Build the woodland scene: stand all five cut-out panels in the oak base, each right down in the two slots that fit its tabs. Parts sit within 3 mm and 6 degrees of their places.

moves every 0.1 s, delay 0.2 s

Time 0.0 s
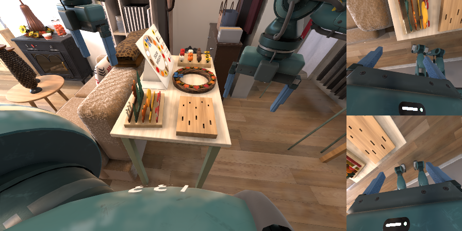C546 R551562320500600500587500451110e599517264 L445545350500600501587500451110e394502296

hold
B502498500
B508492500
B517483500
B524476500
B530470500
B533467500
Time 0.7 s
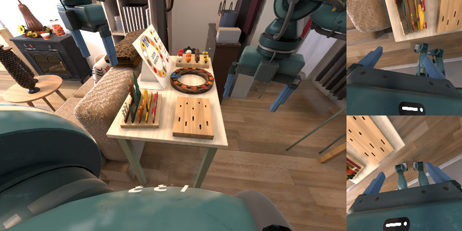C546 R551562320500600500587500451110e599517264 L445545350500600501587500451110e394502296

B533467500
B530470500
B526474500
B520480500
B512488500
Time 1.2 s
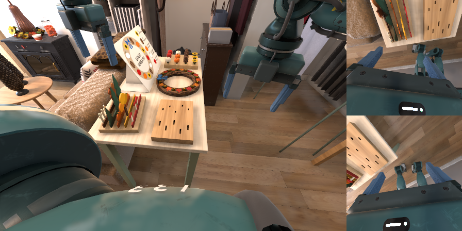C546 R551562320500600500587500451110e599517264 L445545350500600501587500451110e394502296

hold
hold
hold
hold
hold
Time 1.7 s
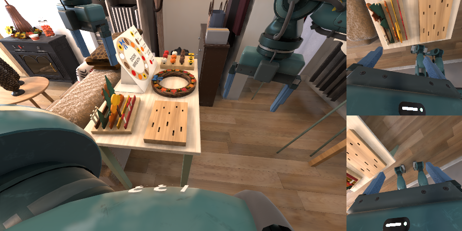C546 R551562320500600500587500451110e599517264 L445545350500600501587500451110e394502296

hold
hold
R505500497 L497502503500498500460
R509500495 L493504507500496500460
R511500494 L486508513500491500460
R509500495 L481512518500488500460
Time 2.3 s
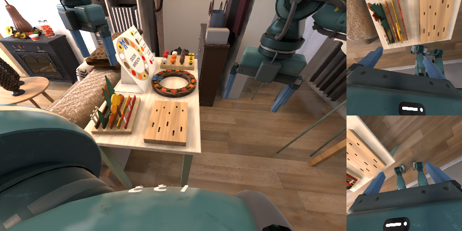C546 R553562319500600500587500451110e600518262 L443546352500600501589500455096e394503296

R506500497 L476516522500485500460
L474518524500484500460
L473520525500483501460
L474523524499483501460
L475529523500484500463
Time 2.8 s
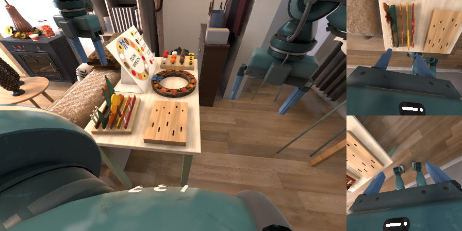C546 R556562318500600500587500451110e603518261 L432554363500600500598500478055e393507299

L478535521500486500500
L484536515500490501500
L491533508500494501500
L496524503
L499515501
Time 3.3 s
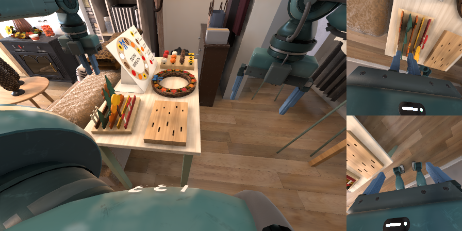C546 R556562318500600500587500451110e602518261 L422571371500600499600500500018e393513303

L501506500
hold
hold
hold
L500506500
L502513501
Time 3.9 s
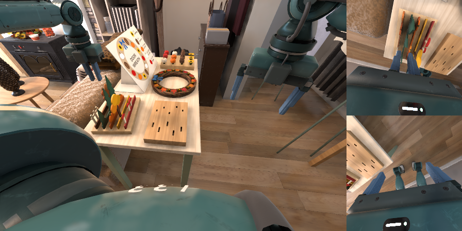C546 R556562318500600500587500451110e602518261 L422575372500600500600500500018e392515304

L505524502
L507532504501500500500e504505508
L505538503
L502538501
L500532500
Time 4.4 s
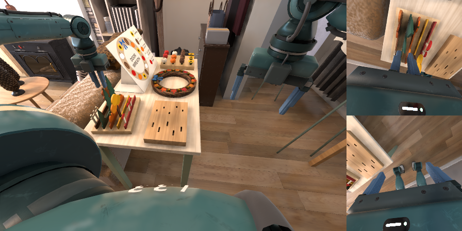C546 R556562318500600500587500451110e602518261 L424587373500600500600500500018e393518306

L500524500
L500516501
L500512500
hold
L500502500
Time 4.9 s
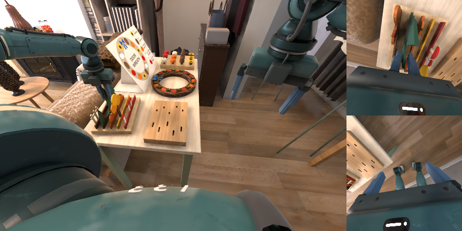C546 R556562318500600500587500451110e602518261 L424599373500600500600500500018e393522308

hold
L500500500500500501482
hold
hold
hold
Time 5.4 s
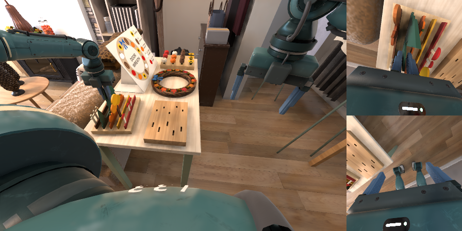C546 R556562318500600500587500451110e602518261 L424600373499600500600501500005e394522309

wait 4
L500493500
L500484500
L500470500
L501458500
L502449500
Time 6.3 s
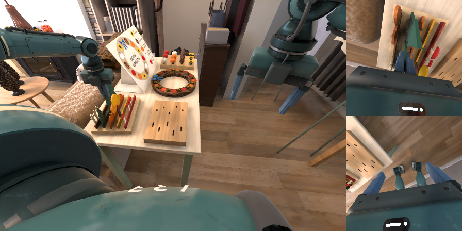C546 R556562318500600500587500451110e602518261 L424596373499600500600501500004e393520307

L504445499
L510445498
L517447497500501500500e512472497
L525456495500502500500e514473499
L529467494500502499500e515477501
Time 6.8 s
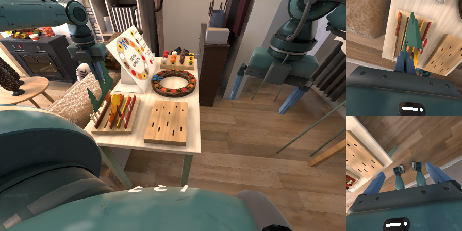C546 R556562318500600500587500451110e602518261 L427569372499600501600501500004e396509305

L525481495499502499500e512485502
L517490497
L509496499
L503499499
hold
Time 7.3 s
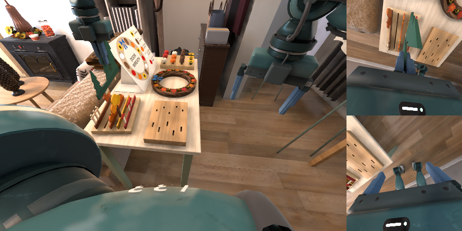C546 R556562318500600500587500451110e602518261 L438556370500600500600500497004e401502305

hold
hold
hold
L507501499
L516502497500501500500
L530506494500502500500
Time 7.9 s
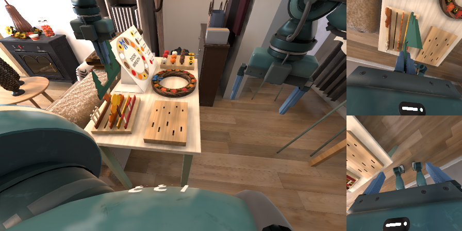C546 R556562318500600500587500451110e603518261 L440557369500600500600500497004e401501305

L542511492500503500500
L548519491
L549524491500502500500
L547530491501503499500
L544534491501503499500
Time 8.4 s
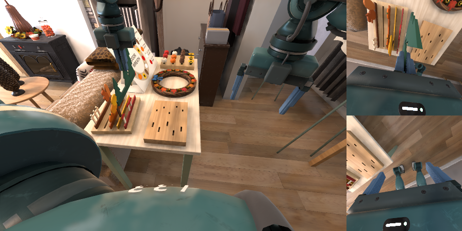C546 R556562318500600500587500451110e602518261 L460564366499600500600501493004e411497311

L539540492500502499500
L533543494500502500500
L522542496e516514519
L512537498e507518516
L504528500
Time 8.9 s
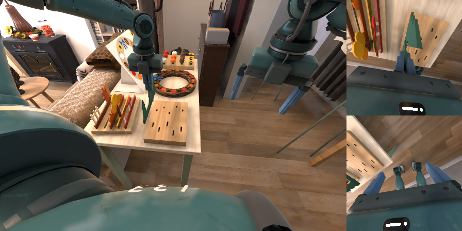C546 R555562318500600500587500451110e602518261 L478586362499600500599501489004e424499321

L501518500
L500508500
L499503500
hold
hold
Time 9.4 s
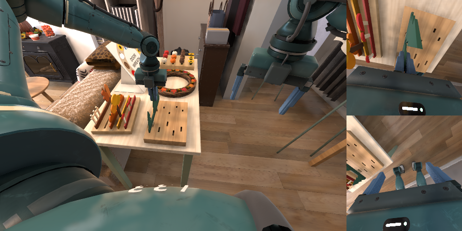C546 R556562318500600500587500451110e602518261 L479593362499600500599501489004e425503324

hold
L500500500
L500502500500500499500
L499504500
L499505500
L500506500
L500506499
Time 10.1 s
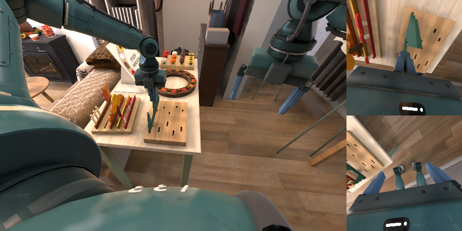C546 R556562318500600500587500451110e602518261 L479594362500600500599500489004e424504324

L500506500
L500506500
L500508500
L500500500
hold
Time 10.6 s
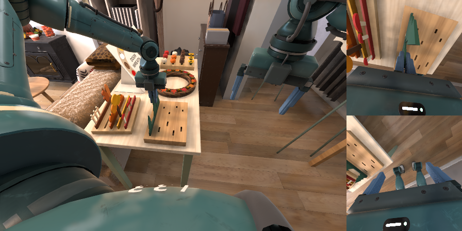C545 R556562318500600500587500451110e602518261 L479596362500600500599500489004e425505325

hold
hold
L500500500
hold
L500500500500500500514
hold
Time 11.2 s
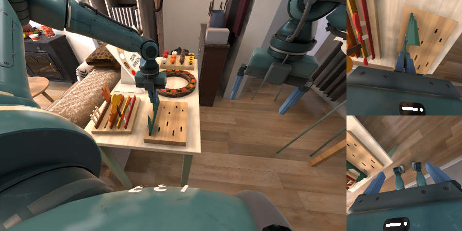C546 R556562318500600500587500451110e602518261 L479596362500600500599500489004e425505325

hold
hold
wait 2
L499494499
L499486499
L500473500
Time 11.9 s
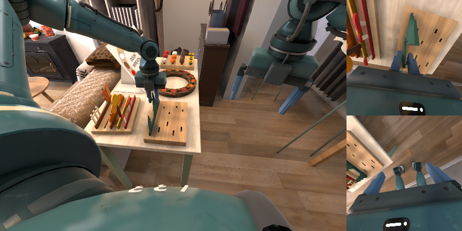C546 R556562318500600500587500451110e602518261 L479595362500600500599500489018e424505324

L499463500
L493460499
L484463498500499500500
L470470497500498500500
L458477496500497500500
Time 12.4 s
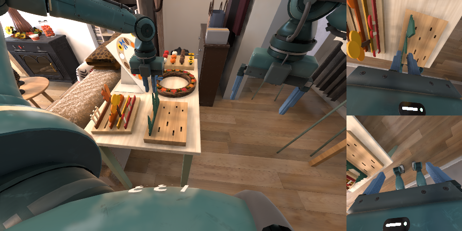C546 R556562318500600500587500451110e602518261 L475578361500600501599500490018e418500319

L451487495500496501500
L449494495500496501500
L449503495500496501500
L451510495499496501500
L461518495499497501500e474529485
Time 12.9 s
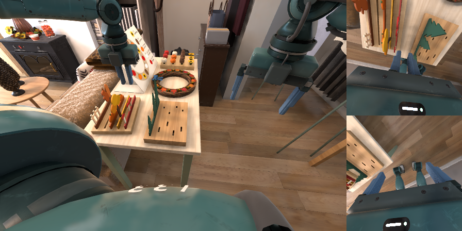C546 R556562318500600500587500451110e602518261 L452572359501600501600499496018e398508307

L473523497500498501500e483524490
L486521499
L494515499
L498507500
hold
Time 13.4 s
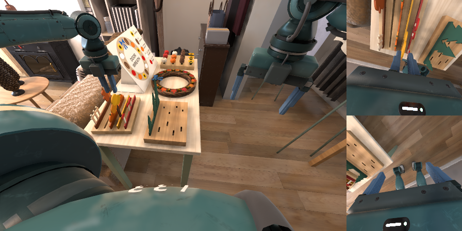C546 R556562318500600500587500451110e602518261 L440581357500600501600500499018e389519302

hold
L500500500
L500501500
L500506500
L500514500
L499525500
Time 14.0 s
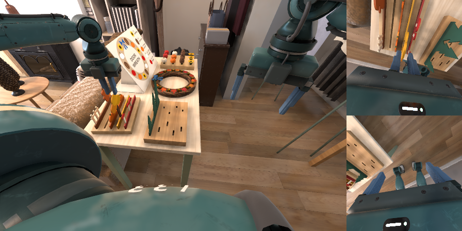C546 R556562318500600500587500451110e602518261 L440582358500600501600500499018e389520302

L499532500
L499531500
L500524500
L500517500
L500511500
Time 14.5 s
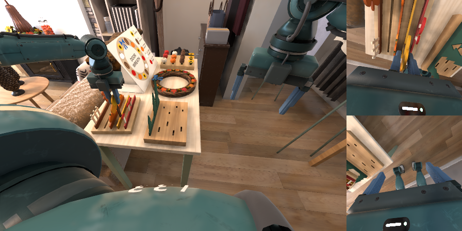C546 R556562318500600500587500451110e602518261 L440597358500600501600500499018e389526304

L500506500
hold
hold
L500500500500499500482
hold
hold
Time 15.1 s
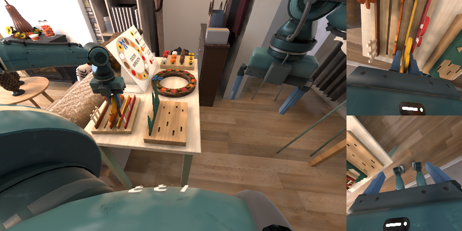C546 R556562318500600500587500451110e602518261 L440599358500600501600500499017e389527304

hold
hold
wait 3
L500493500500500500500
L500485500
L500471500
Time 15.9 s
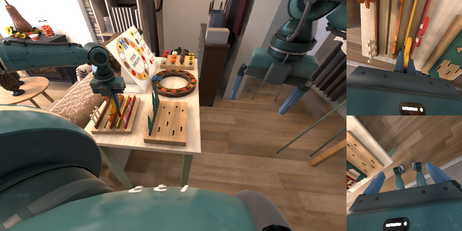C546 R556562318500600500587500451110e602518261 L440599358501600501600499499005e389527304

L500460500
L502451499
L505447498
L511446497500501500500
L517449496
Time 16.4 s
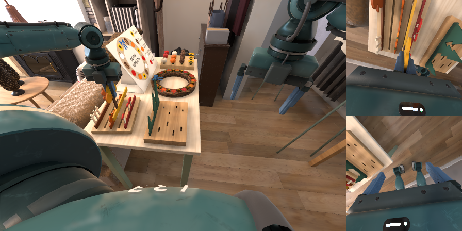C546 R556562318500600500587500451110e602518261 L440580357500600501600500500005e390518302

L521456495500502500500
L522463495500502499500
L518474496
L512485497
L506494499
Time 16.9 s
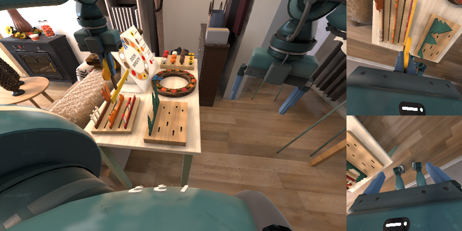C546 R556562318500600500587500451110e602518261 L449557355500600501600500497005e396504302

hold
hold
L500500500500501500500
hold
hold
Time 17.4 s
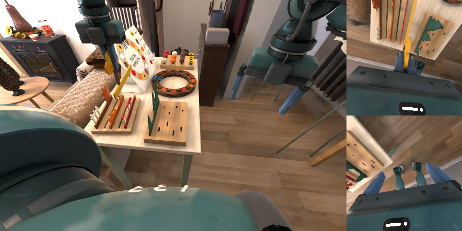C546 R556562318500600500587500451110e602518261 L451555355501600501600499497005e397503302

L505496499
L512491497500501500500
L525484494
L536480490500502500500
L545481488500503500500
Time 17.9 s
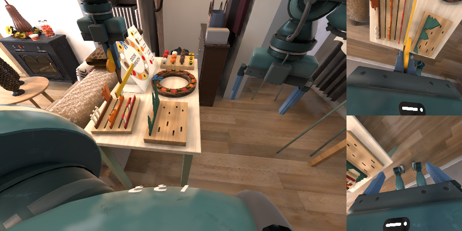C546 R556562318500600500587500451110e603518261 L458550353500600501600500495005e401499302

L548487487500504500500
L547499488500503500500
L543513489500502500500e526494516
L533530492500502499500e517504519
L521543495e511509517
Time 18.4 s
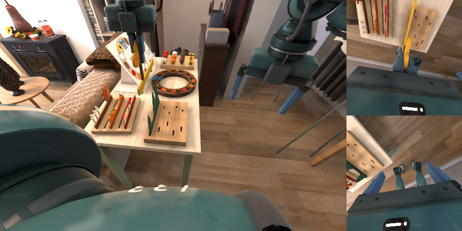C546 R556562318500600500587500451110e602518261 L479548347499600501600501491005e416489307

L509550498
L503553500500500500500
L500554500
L499553500
L499546500
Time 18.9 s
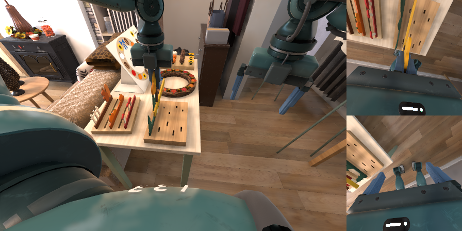C546 R556562318500600500587500451110e602518261 L485573346499600500599501490005e421494315

L499538500e504516514
L500526500e500516512
L500516500e498513508
L500507501
L500503500
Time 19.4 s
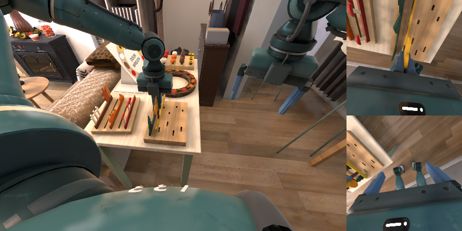C546 R556562318500600500587500451110e602518261 L485590346500600500599500489005e423501322

hold
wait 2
L500501500
L500503500
L500505500
L500506500
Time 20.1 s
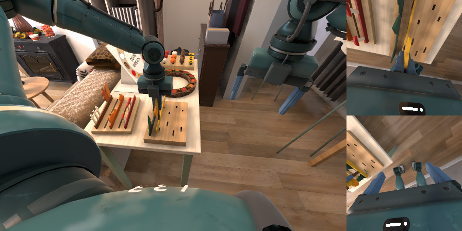C546 R556562318500600500587500451110e602518261 L485592346500600501599500489005e423502322

L500506500
L500506500
L500506500
L500506500
L500506500
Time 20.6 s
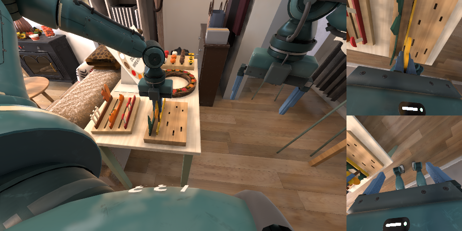C546 R556562318500600500587500451110e602518261 L485595346500600500599500489005e424503323

L500506500
L500505500
L500503500
hold
hold
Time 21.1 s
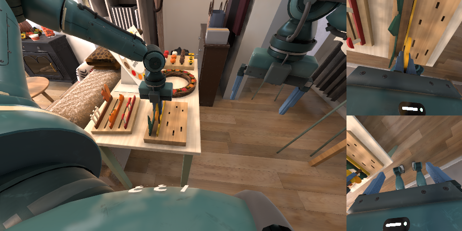C546 R556562318500600500587500451110e602518261 L485597346500600500599500489005e425504324

L500500500
hold
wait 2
L500500500500500500513
hold
hold
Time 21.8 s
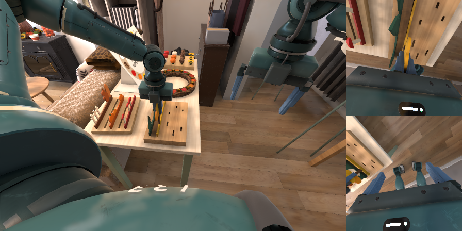C546 R556562318500600500587500451110e602518261 L485597346500600500599500489005e425503324

hold
hold
hold
hold
hold
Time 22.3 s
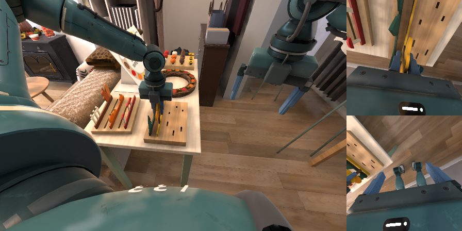C546 R556562318500600500587500451110e602518261 L485597346500600500599500489018e425503324

L500494500
L500486500
L501470500
L499459500
L493457504501500500500
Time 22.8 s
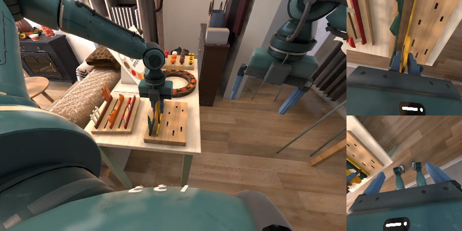C546 R556562318500600500587500451110e602518261 L485593346500600500599500489018e423501322

L484464508502499500500
L470473515503498500500
L458481521504498500500
L450489525505498500500
L449494526505498500500
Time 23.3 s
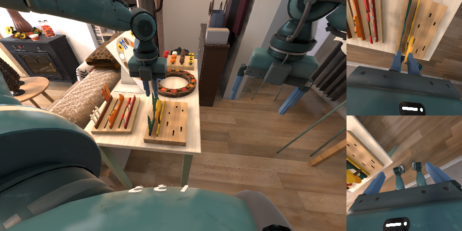C546 R556562318500600500587500451110e602518261 L476575350501600504600500491018e410501313

L449499526505498501500
L448502526505498501500
L448505526505498501500
L449507526505497500500
L455509523505498500500
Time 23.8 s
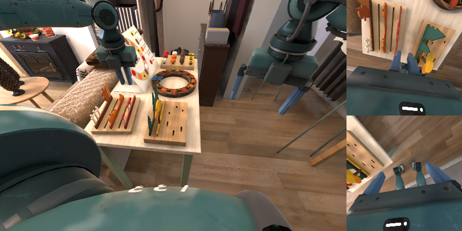C546 R556562318500600500587500451110e602518261 L448573365501599514600500494018e393516306

L461510519504498501500
L466511517504498501500e491530495
L466514517504498501500e493508491
L465516518504499501500e496491491
L464520517504499501500
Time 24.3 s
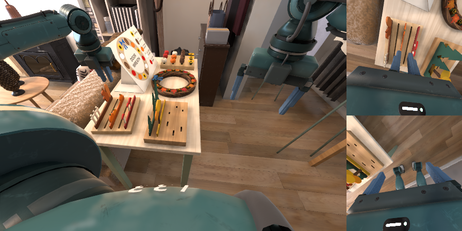C546 R556562318500600500587500451110e603518261 L429578375502598521600499498018e386531301

L470527515504499500500
L479527511503499500500
L490521505
L497513501
L500506500
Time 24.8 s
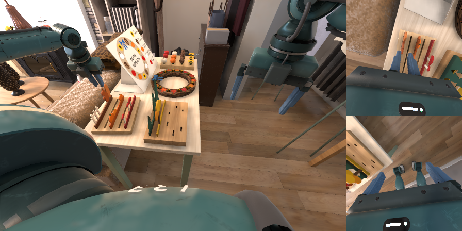C546 R556562318500600500587500451110e603518261 L416589382501597526600499499018e386528299

hold
hold
hold
L501508500
L502517501
L502525501500500501500
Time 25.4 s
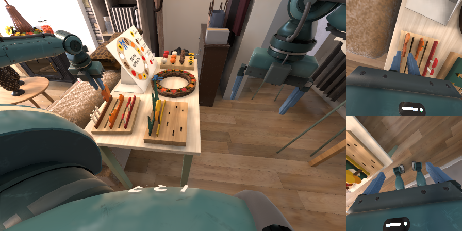C546 R556562318500600500587500451110e602518261 L416591382501596526600499499018e385529299

L501525501
L500521501
L500515500
hold
L500502500
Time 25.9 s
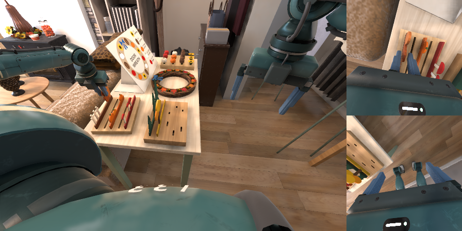C546 R556562318500600500587500451110e602518261 L416603382500596526600500499018e386534301

hold
L500500500500500500482
hold
hold
hold
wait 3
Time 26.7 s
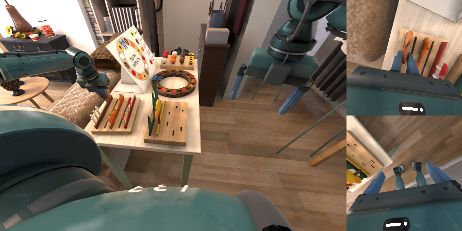C546 R556562318500600500587500451110e602518261 L416604382500596526600500499005e386534301

hold
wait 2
L500494500
L501486500
L503472499
L507463498
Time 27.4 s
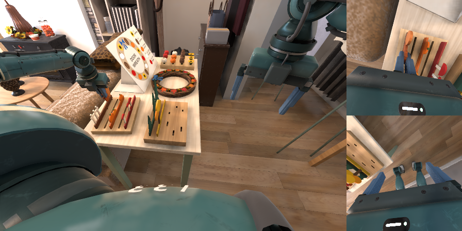C546 R556562318500600500587500451110e602518261 L416601382500596526600500499005e386533301

L516456497
L524457496500501500500
L528462496
L526470495499501500500
L520480496
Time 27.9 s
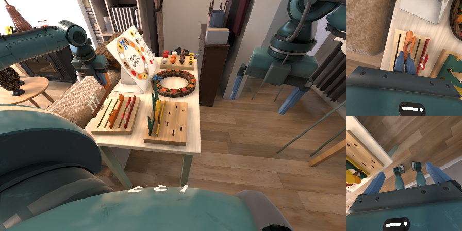C546 R556562318500600500587500451110e602518261 L425581381500596527600501498005e386536302

L514488498
L507495499500500500500
hold
hold
hold
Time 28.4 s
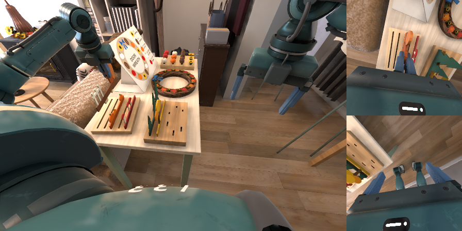C546 R556562318500600500587500451110e602518261 L432574380500596527600500498005e391549308

L506494499
L513488498
L525479496499501500500e518509519
L534471494e522500524
L542467493500502500500e526495527
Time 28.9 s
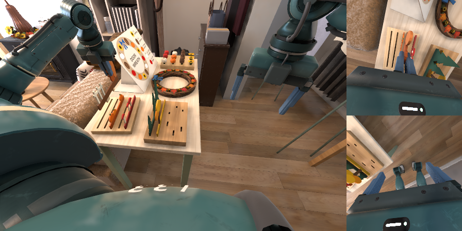C546 R556562318500600500587500451110e602518261 L437570379500596526600500497005e395552312

L546469492e525488525
L549472492500502499500e524477523
L551474492500502499500e526473522
L554479491500502499500e528475521
Re500499500 L556486491500503500500e531479519
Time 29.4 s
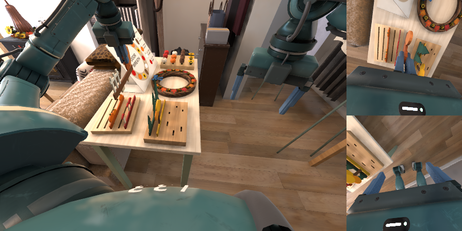C546 R556562318500600500587500451110e602518261 L460554374501597526600500494005e408544325

L556495491e531481516
L555504491500502499500e528483513
L549519492500502499500e522488509
L541533494500502499500e515498506
L527547496e509511504
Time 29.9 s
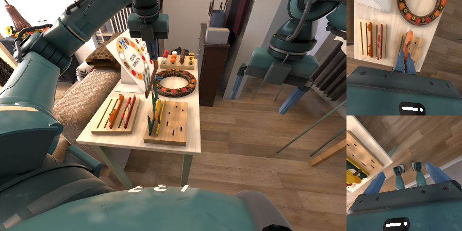C546 R555562318500600500587500451110e602518261 L488554370502597526600501491005e423535333

L515554498e500519501
L505557500
L501557501
L499552501
L499544500
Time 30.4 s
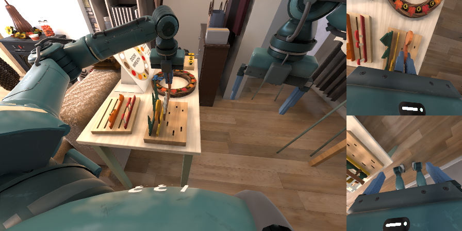C546 R556562318500600500587500451110e602518261 L496584369503597525599500490005e424543334

L499531500
L500520500
L500509500
L500504500
hold
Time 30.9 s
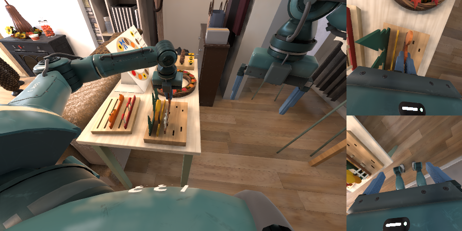C546 R556562318500600500587500451110e602518261 L496596369503597525599500490005e423549333

hold
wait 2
L501500501501501500500
L501501501502501500500
L501504500
L500506500
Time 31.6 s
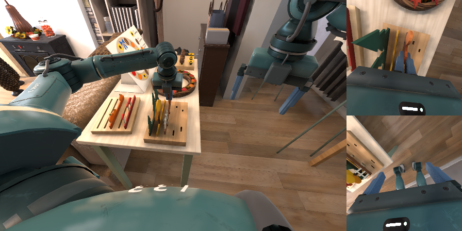C546 R556562318500600500587500451110e602518261 L496596369503596527599500489005e423549333

L500506500
L500506500
L500506500
L500506500
L500506500
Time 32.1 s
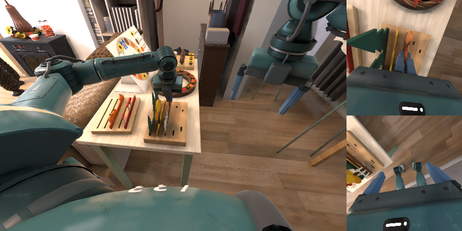C546 R556562318500600500587500451110e602518261 L496600369503596527599500489005e422550332

L500505500
hold
hold
hold
L500500500500500500513
hold
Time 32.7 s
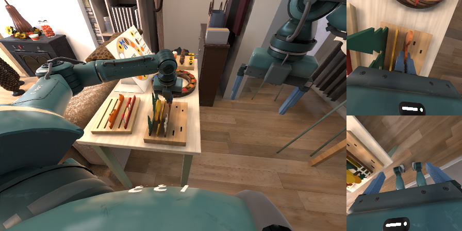C546 R556562318500600500587500451110e602518261 L496601369503596527599500489005e423551332

hold
hold
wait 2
L500493500
L500483500
L500467500
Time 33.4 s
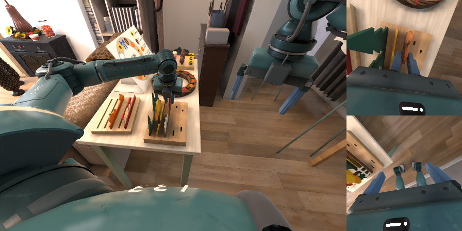C546 R556562318500600500587500451110e602518261 L496601369503596527599500489018e423551332

L498455500
L491448500498499500500
L481450502497499500500
L468460504495498500500
L457474506493497501500
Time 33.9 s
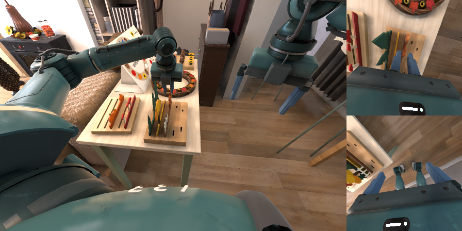C546 R556562318500600500587500451110e602518261 L494581369503597525599499489018e421544333

L449490507491497501500
L446504508491497501500
L447517508492497501500
L450525508492496501500e474501482
L454532507493497501500
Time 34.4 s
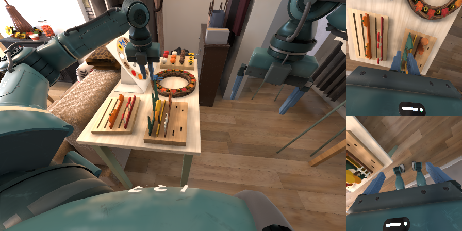C546 R556562318500600500587500451110e602518261 L467575373501599511600499495018e408542325

L460537506494497501500
L469541504495498501500
L479539503
L490530502499499500500
L497519501
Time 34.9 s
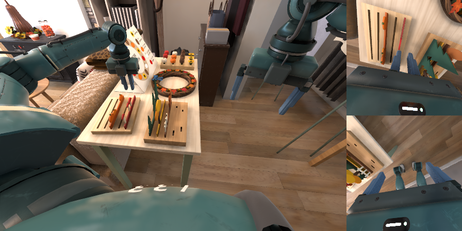C546 R556562318500600500587500451110e603518261 L450592376500600501600500499018e400545319

L500509500500500500500
hold
hold
hold
L500507501
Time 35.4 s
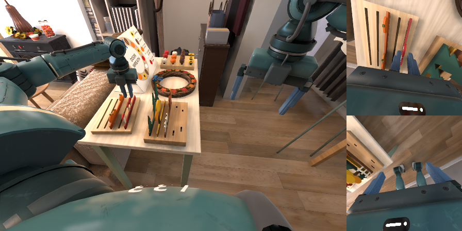C546 R556562318500600500587500451110e602518261 L448599376500600501600500500018e400546318

L500515501
L499523500500501500500
L499525500
L500521500
L501515500
hold
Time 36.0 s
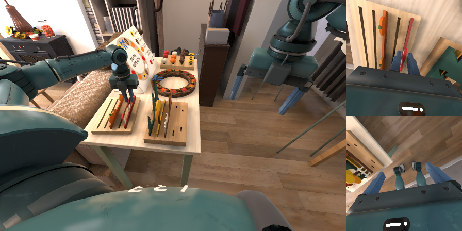C546 R556562318500600500587500451110e602518261 L448609376500600501600500499018e400548318

L500502500
hold
L500500500500500500482
hold
hold
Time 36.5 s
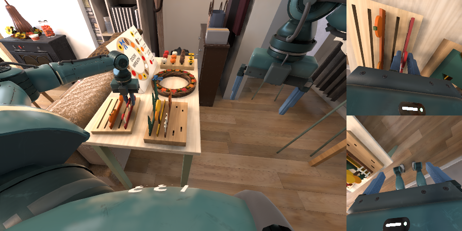C546 R556562318500600500587500451110e602518261 L448611376500600501600500499014e400548318

hold
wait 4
L500494500
L500485500
L500472500
L501461499
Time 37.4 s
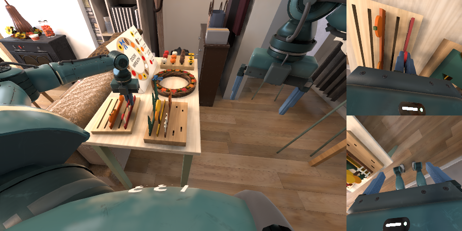C546 R556562318500600500587500451110e602518261 L448610376500600501600500499005e400548318

L505452498
L509448498
L516448496499501500500e510489510
L521451495e513488512
L524457494500502500500
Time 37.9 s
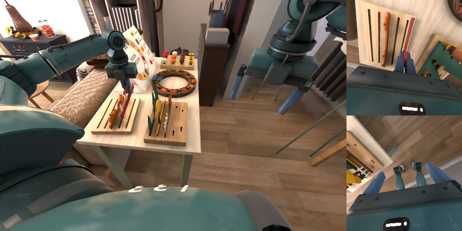C546 R556562318500600500587500451110e602518261 L450587376500600501600500499005e402543320

L524466494
L519477495
L512486497
L506494498
hold
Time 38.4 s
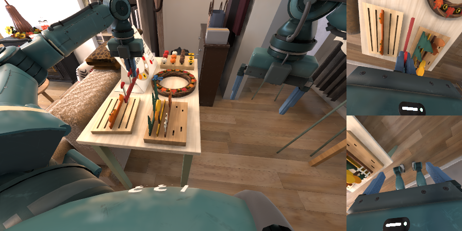C546 R556562318500600500587500451110e602518261 L461569373500600501600500497005e408540325

L500501500500501500500
hold
hold
L505495499
L511490498
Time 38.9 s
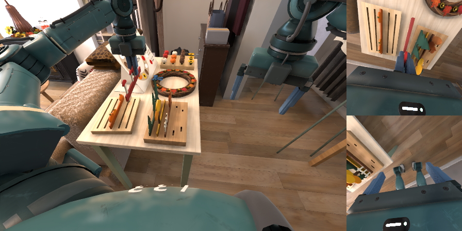C546 R556562318500600500587500451110e602518261 L462568372500600501600500496005e409539326

L522483495500501500500e514488508
L532480492500502500500e520482511
L543484490500502500500e523478511
L548493489500502500500e527482512
L548505489500502500500e527489511
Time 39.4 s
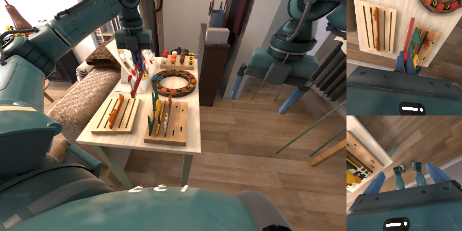C546 R556562318500600500587500451110e602517261 L472561370500600501600500494005e417533330

L546517489500503499500
L541529491
L534537492
L526544494500501500500
L520547496
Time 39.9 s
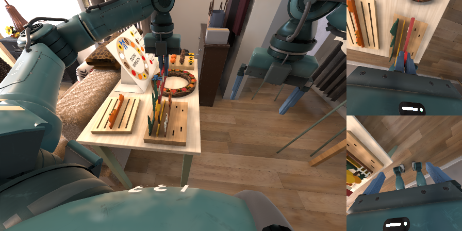C546 R556562318500600500587500451110e602518261 L495569365500600501600500491005e429533335

L513550498
L507549499
L503544499
L501536500
L500525500
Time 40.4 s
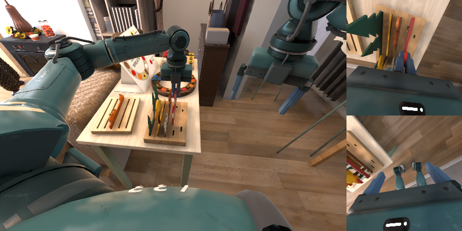C546 R556562318500600500587500451110e602518261 L503593363500600501599500490005e433544337

L500515500
L500506500
L499503500500501500500
hold
L500500500
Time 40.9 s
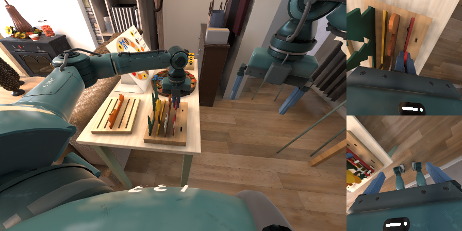C546 R556562318500600500587500451110e602518261 L504603363500600501599500490005e433547336

hold
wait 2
L500500500
L500502500
L500504500
L500506500
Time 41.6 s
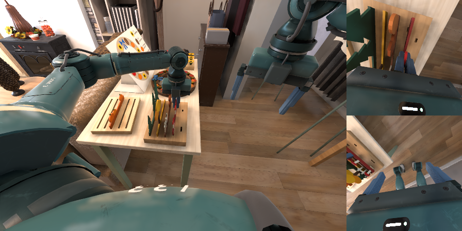C546 R556562318500600500587500451110e602518261 L503603363500600501599500489005e433547336

L500506500501500500500
L500506500
L500506500
L500506501
L500506501
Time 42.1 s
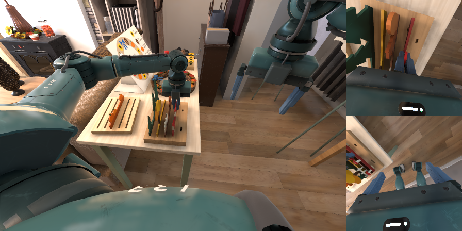C546 R556562318500600500587500451110e602518261 L503607363500600502599500489005e433548336

L500506501
L500506501
L500504501
hold
hold
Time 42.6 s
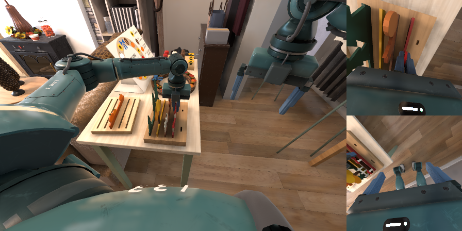C546 R556562318500600500587500451110e602518261 L503609363500600501599500489005e433549336

L500500500500500500500
hold
hold
hold
L500500500500500500513
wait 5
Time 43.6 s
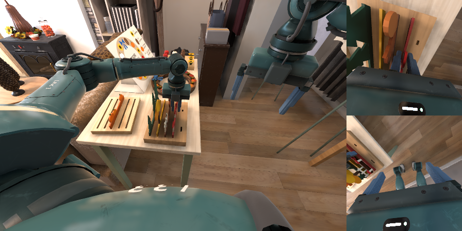C546 R556562318500600500587500451110e602518261 L503609363500600501599500489018e433549336

L500494500
L500486500
L500471500
L499459500
L492452500
L481454499500499500500
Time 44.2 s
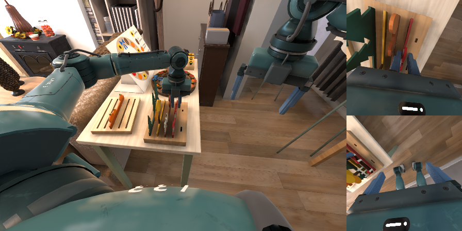C546 R556562318500600500587500451110e602518261 L503598363500600502599500489018e433545336

L467462499
Re500500500 L457471500499498500500e466487487
L450482500499498500500
L447490499500498500500
L446497499500498501500
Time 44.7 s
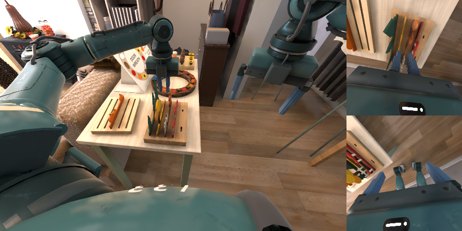C546 R556562318500600500587500451110e602518261 L486580363501600501600499491018e418539331

L446501500499498501500
L446506500499498500500
L446509500500497500500
L447513500
L449518500500498501500
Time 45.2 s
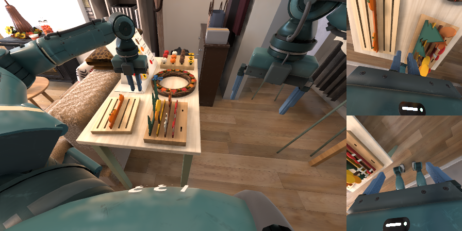C546 R556562318500600500587500451110e602518261 L458582363501600501600499495018e398540317

L451524500500498501500
L455528500500498500500
L466532500
L477533500500499500500
L488527500
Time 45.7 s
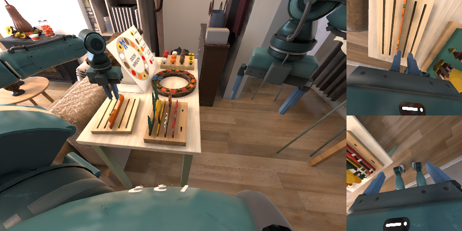C546 R556562318500600500587500451110e603518261 L434596363501600501600499498018e387540304

L496518500
L500508500
hold
L500500500
L500500500
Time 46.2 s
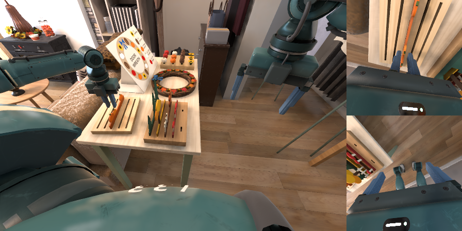C546 R556562318500600500587500451110e602518261 L432603363501600501600499499018e386540303

L500501500
L500505500
L501511500
L501520499
L501525499
L500524500
L501519501
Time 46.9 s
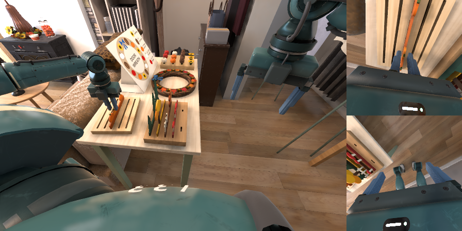C546 R556562318500600500587500451110e602518261 L432610362501600501600499499018e387541303

L500514500
L500510500
L500505500
hold
hold
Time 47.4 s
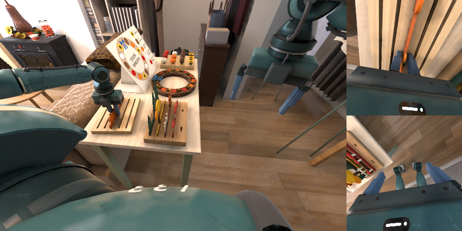C546 R556562318500600500587500451110e602518261 L432617362501600501600499499018e388542305

L500500500500500501482
hold
L500500500500500500500
hold
hold
hold
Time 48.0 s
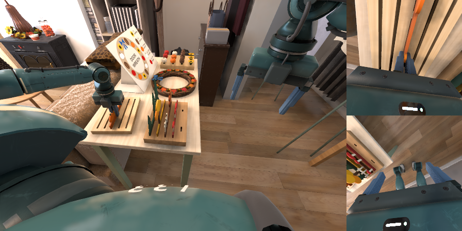C546 R556562318500600500587500451110e602518261 L432617362500600501600500499005e388542305

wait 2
L500494500
L500487500
L501475500
L501466499
L506457499
L511454498
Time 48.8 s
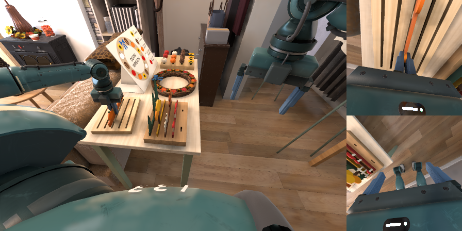C546 R556562318500600500587500451110e602518261 L432610362500600501600500499005e387541303

L518454496
L523457495499501500500
L525463495
L524471496500501500500
L518481497
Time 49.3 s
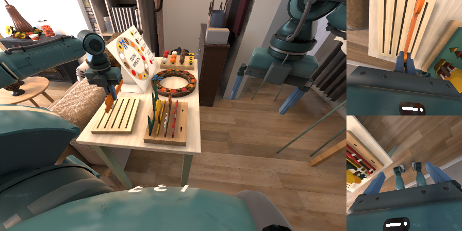C546 R556562318500600500587500451110e602518261 L441585360500600501600500498005e389540307

Re500500500 L512489498e505496507
L506495499
hold
hold
hold
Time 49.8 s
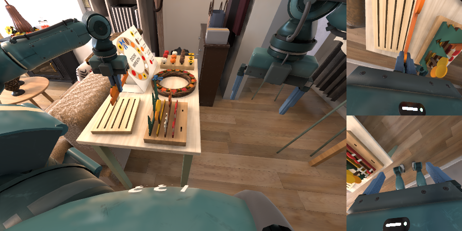C546 R556562318500600500587500451110e602518261 L447579359500600501600500498005e392539310

L505495499
L513488498500501500500
L526479496
L537473494500502500500
L546473492
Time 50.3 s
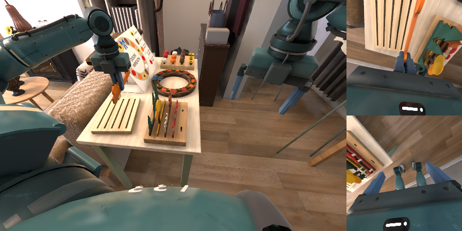C546 R556562318500600500587500451110e602518261 L454573358500600501600500497005e395539313

L551478491500502500500
L554486491499502499500e536490527
L555494491499502499500
L555503491500502500500
L555512491500503500500
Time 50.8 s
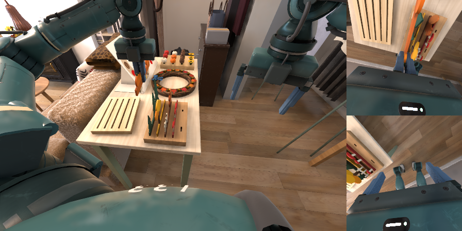C546 R556562318500600500587500451110e602518261 L478565354500600501600500494005e412534327

L551523492
L546533492500502499500
L538541493
L530547495
L521552497e515517504
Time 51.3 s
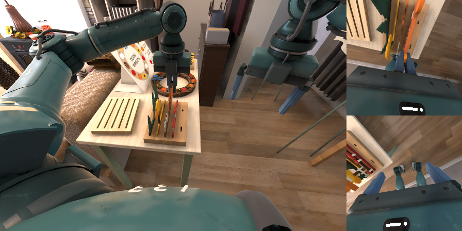C546 R556562318500600500587500451110e602518261 L503578350500600501599500490005e431538336

L514554498501501500500
L508549499
L503542500
L501530500
L500519500
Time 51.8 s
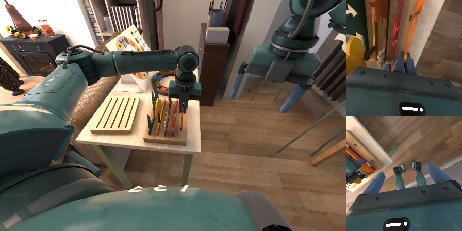C546 R556561318500600500587500451110e602517261 L510602349500600501599500489005e436547337

L500508500
L499503500
hold
hold
L500500500
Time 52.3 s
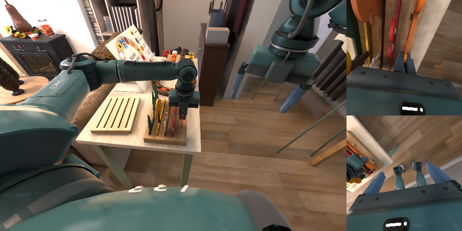C546 R556561318500600500587500451110e602517261 L510607349500600501599500489005e436549337

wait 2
L500502500
L500504499
L499506499
L499506499499500499500
L499506500
L500506500500500500500
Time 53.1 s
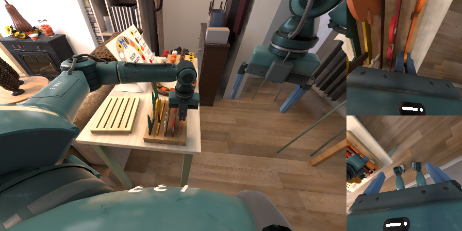C546 R556561318500600500587500451110e602517261 L510610348501600501599499489005e435550337

L501506500
L501506500
L500506500
L500506500
L500506500
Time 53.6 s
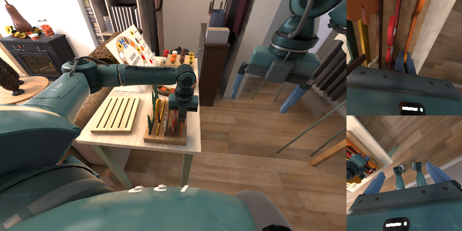C546 R556561318500600500587500451110e602517261 L510613348501600501599500489005e436552336

hold
hold
hold
L500500500
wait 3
L500500500500500500513
hold
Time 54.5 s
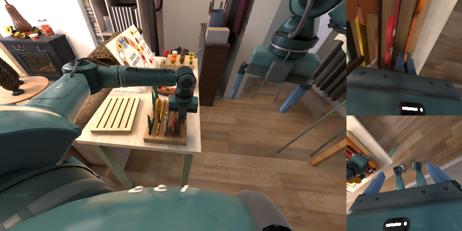C546 R556561318500600500587500451110e602517261 L510613348501600501599499489005e436552336

hold
hold
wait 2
L500495500
L500487500
L500472500
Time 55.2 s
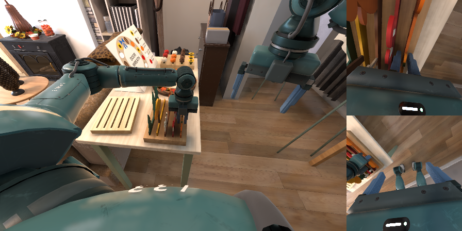C546 R556561318500600500587500451110e602517261 L510613348501600501599500489018e436552336

L500459500
L499450498
L498447495
L494448490e495477500
Re500500500 L490450485500500500540e492477498
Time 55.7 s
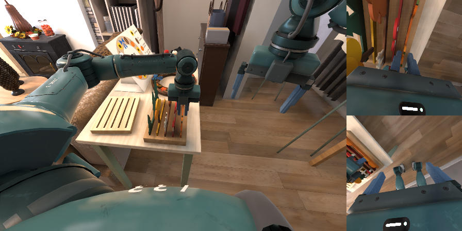C546 R556561318500600500587500451110e602517261 L509595348501600501599499489018e435544337

L486453479500500500540e490479497
L484456476499500500540e488483496
L483461475499500500540e488481495
L485469477500500500533e488479494
L488479483e490481494
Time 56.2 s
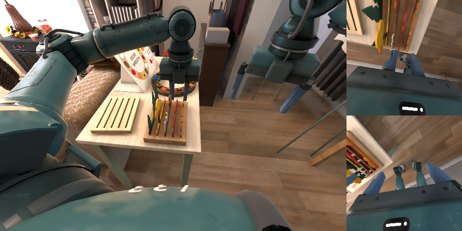C546 R556561318500600500587500451110e602517261 L503570338501600501599499489041e429534335

L493488489e494489496
L497494495e498497499
hold
L500500500
hold
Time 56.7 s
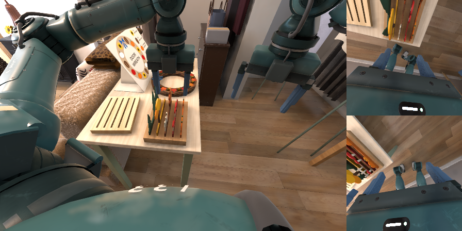C546 R556561318500600500587500451110e602517261 L498562332501600501599499489070e426529334

hold
hold
hold
hold
hold
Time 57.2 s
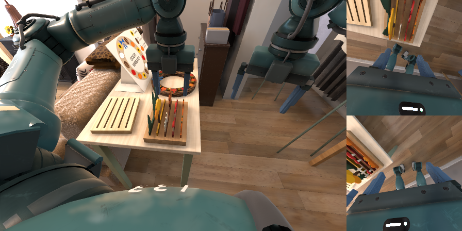C546 R556561318500600500587500451110e602517261 L498563332501600501599499489070e426529334

hold
hold
hold
hold
hold
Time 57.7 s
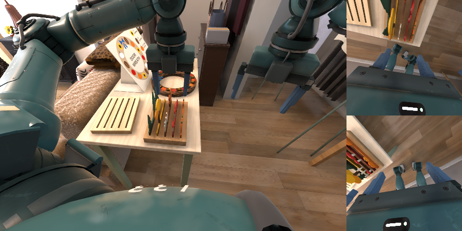C546 R556561318500600500587500451110e602517261 L498563332501600501599499489070e426529334

done
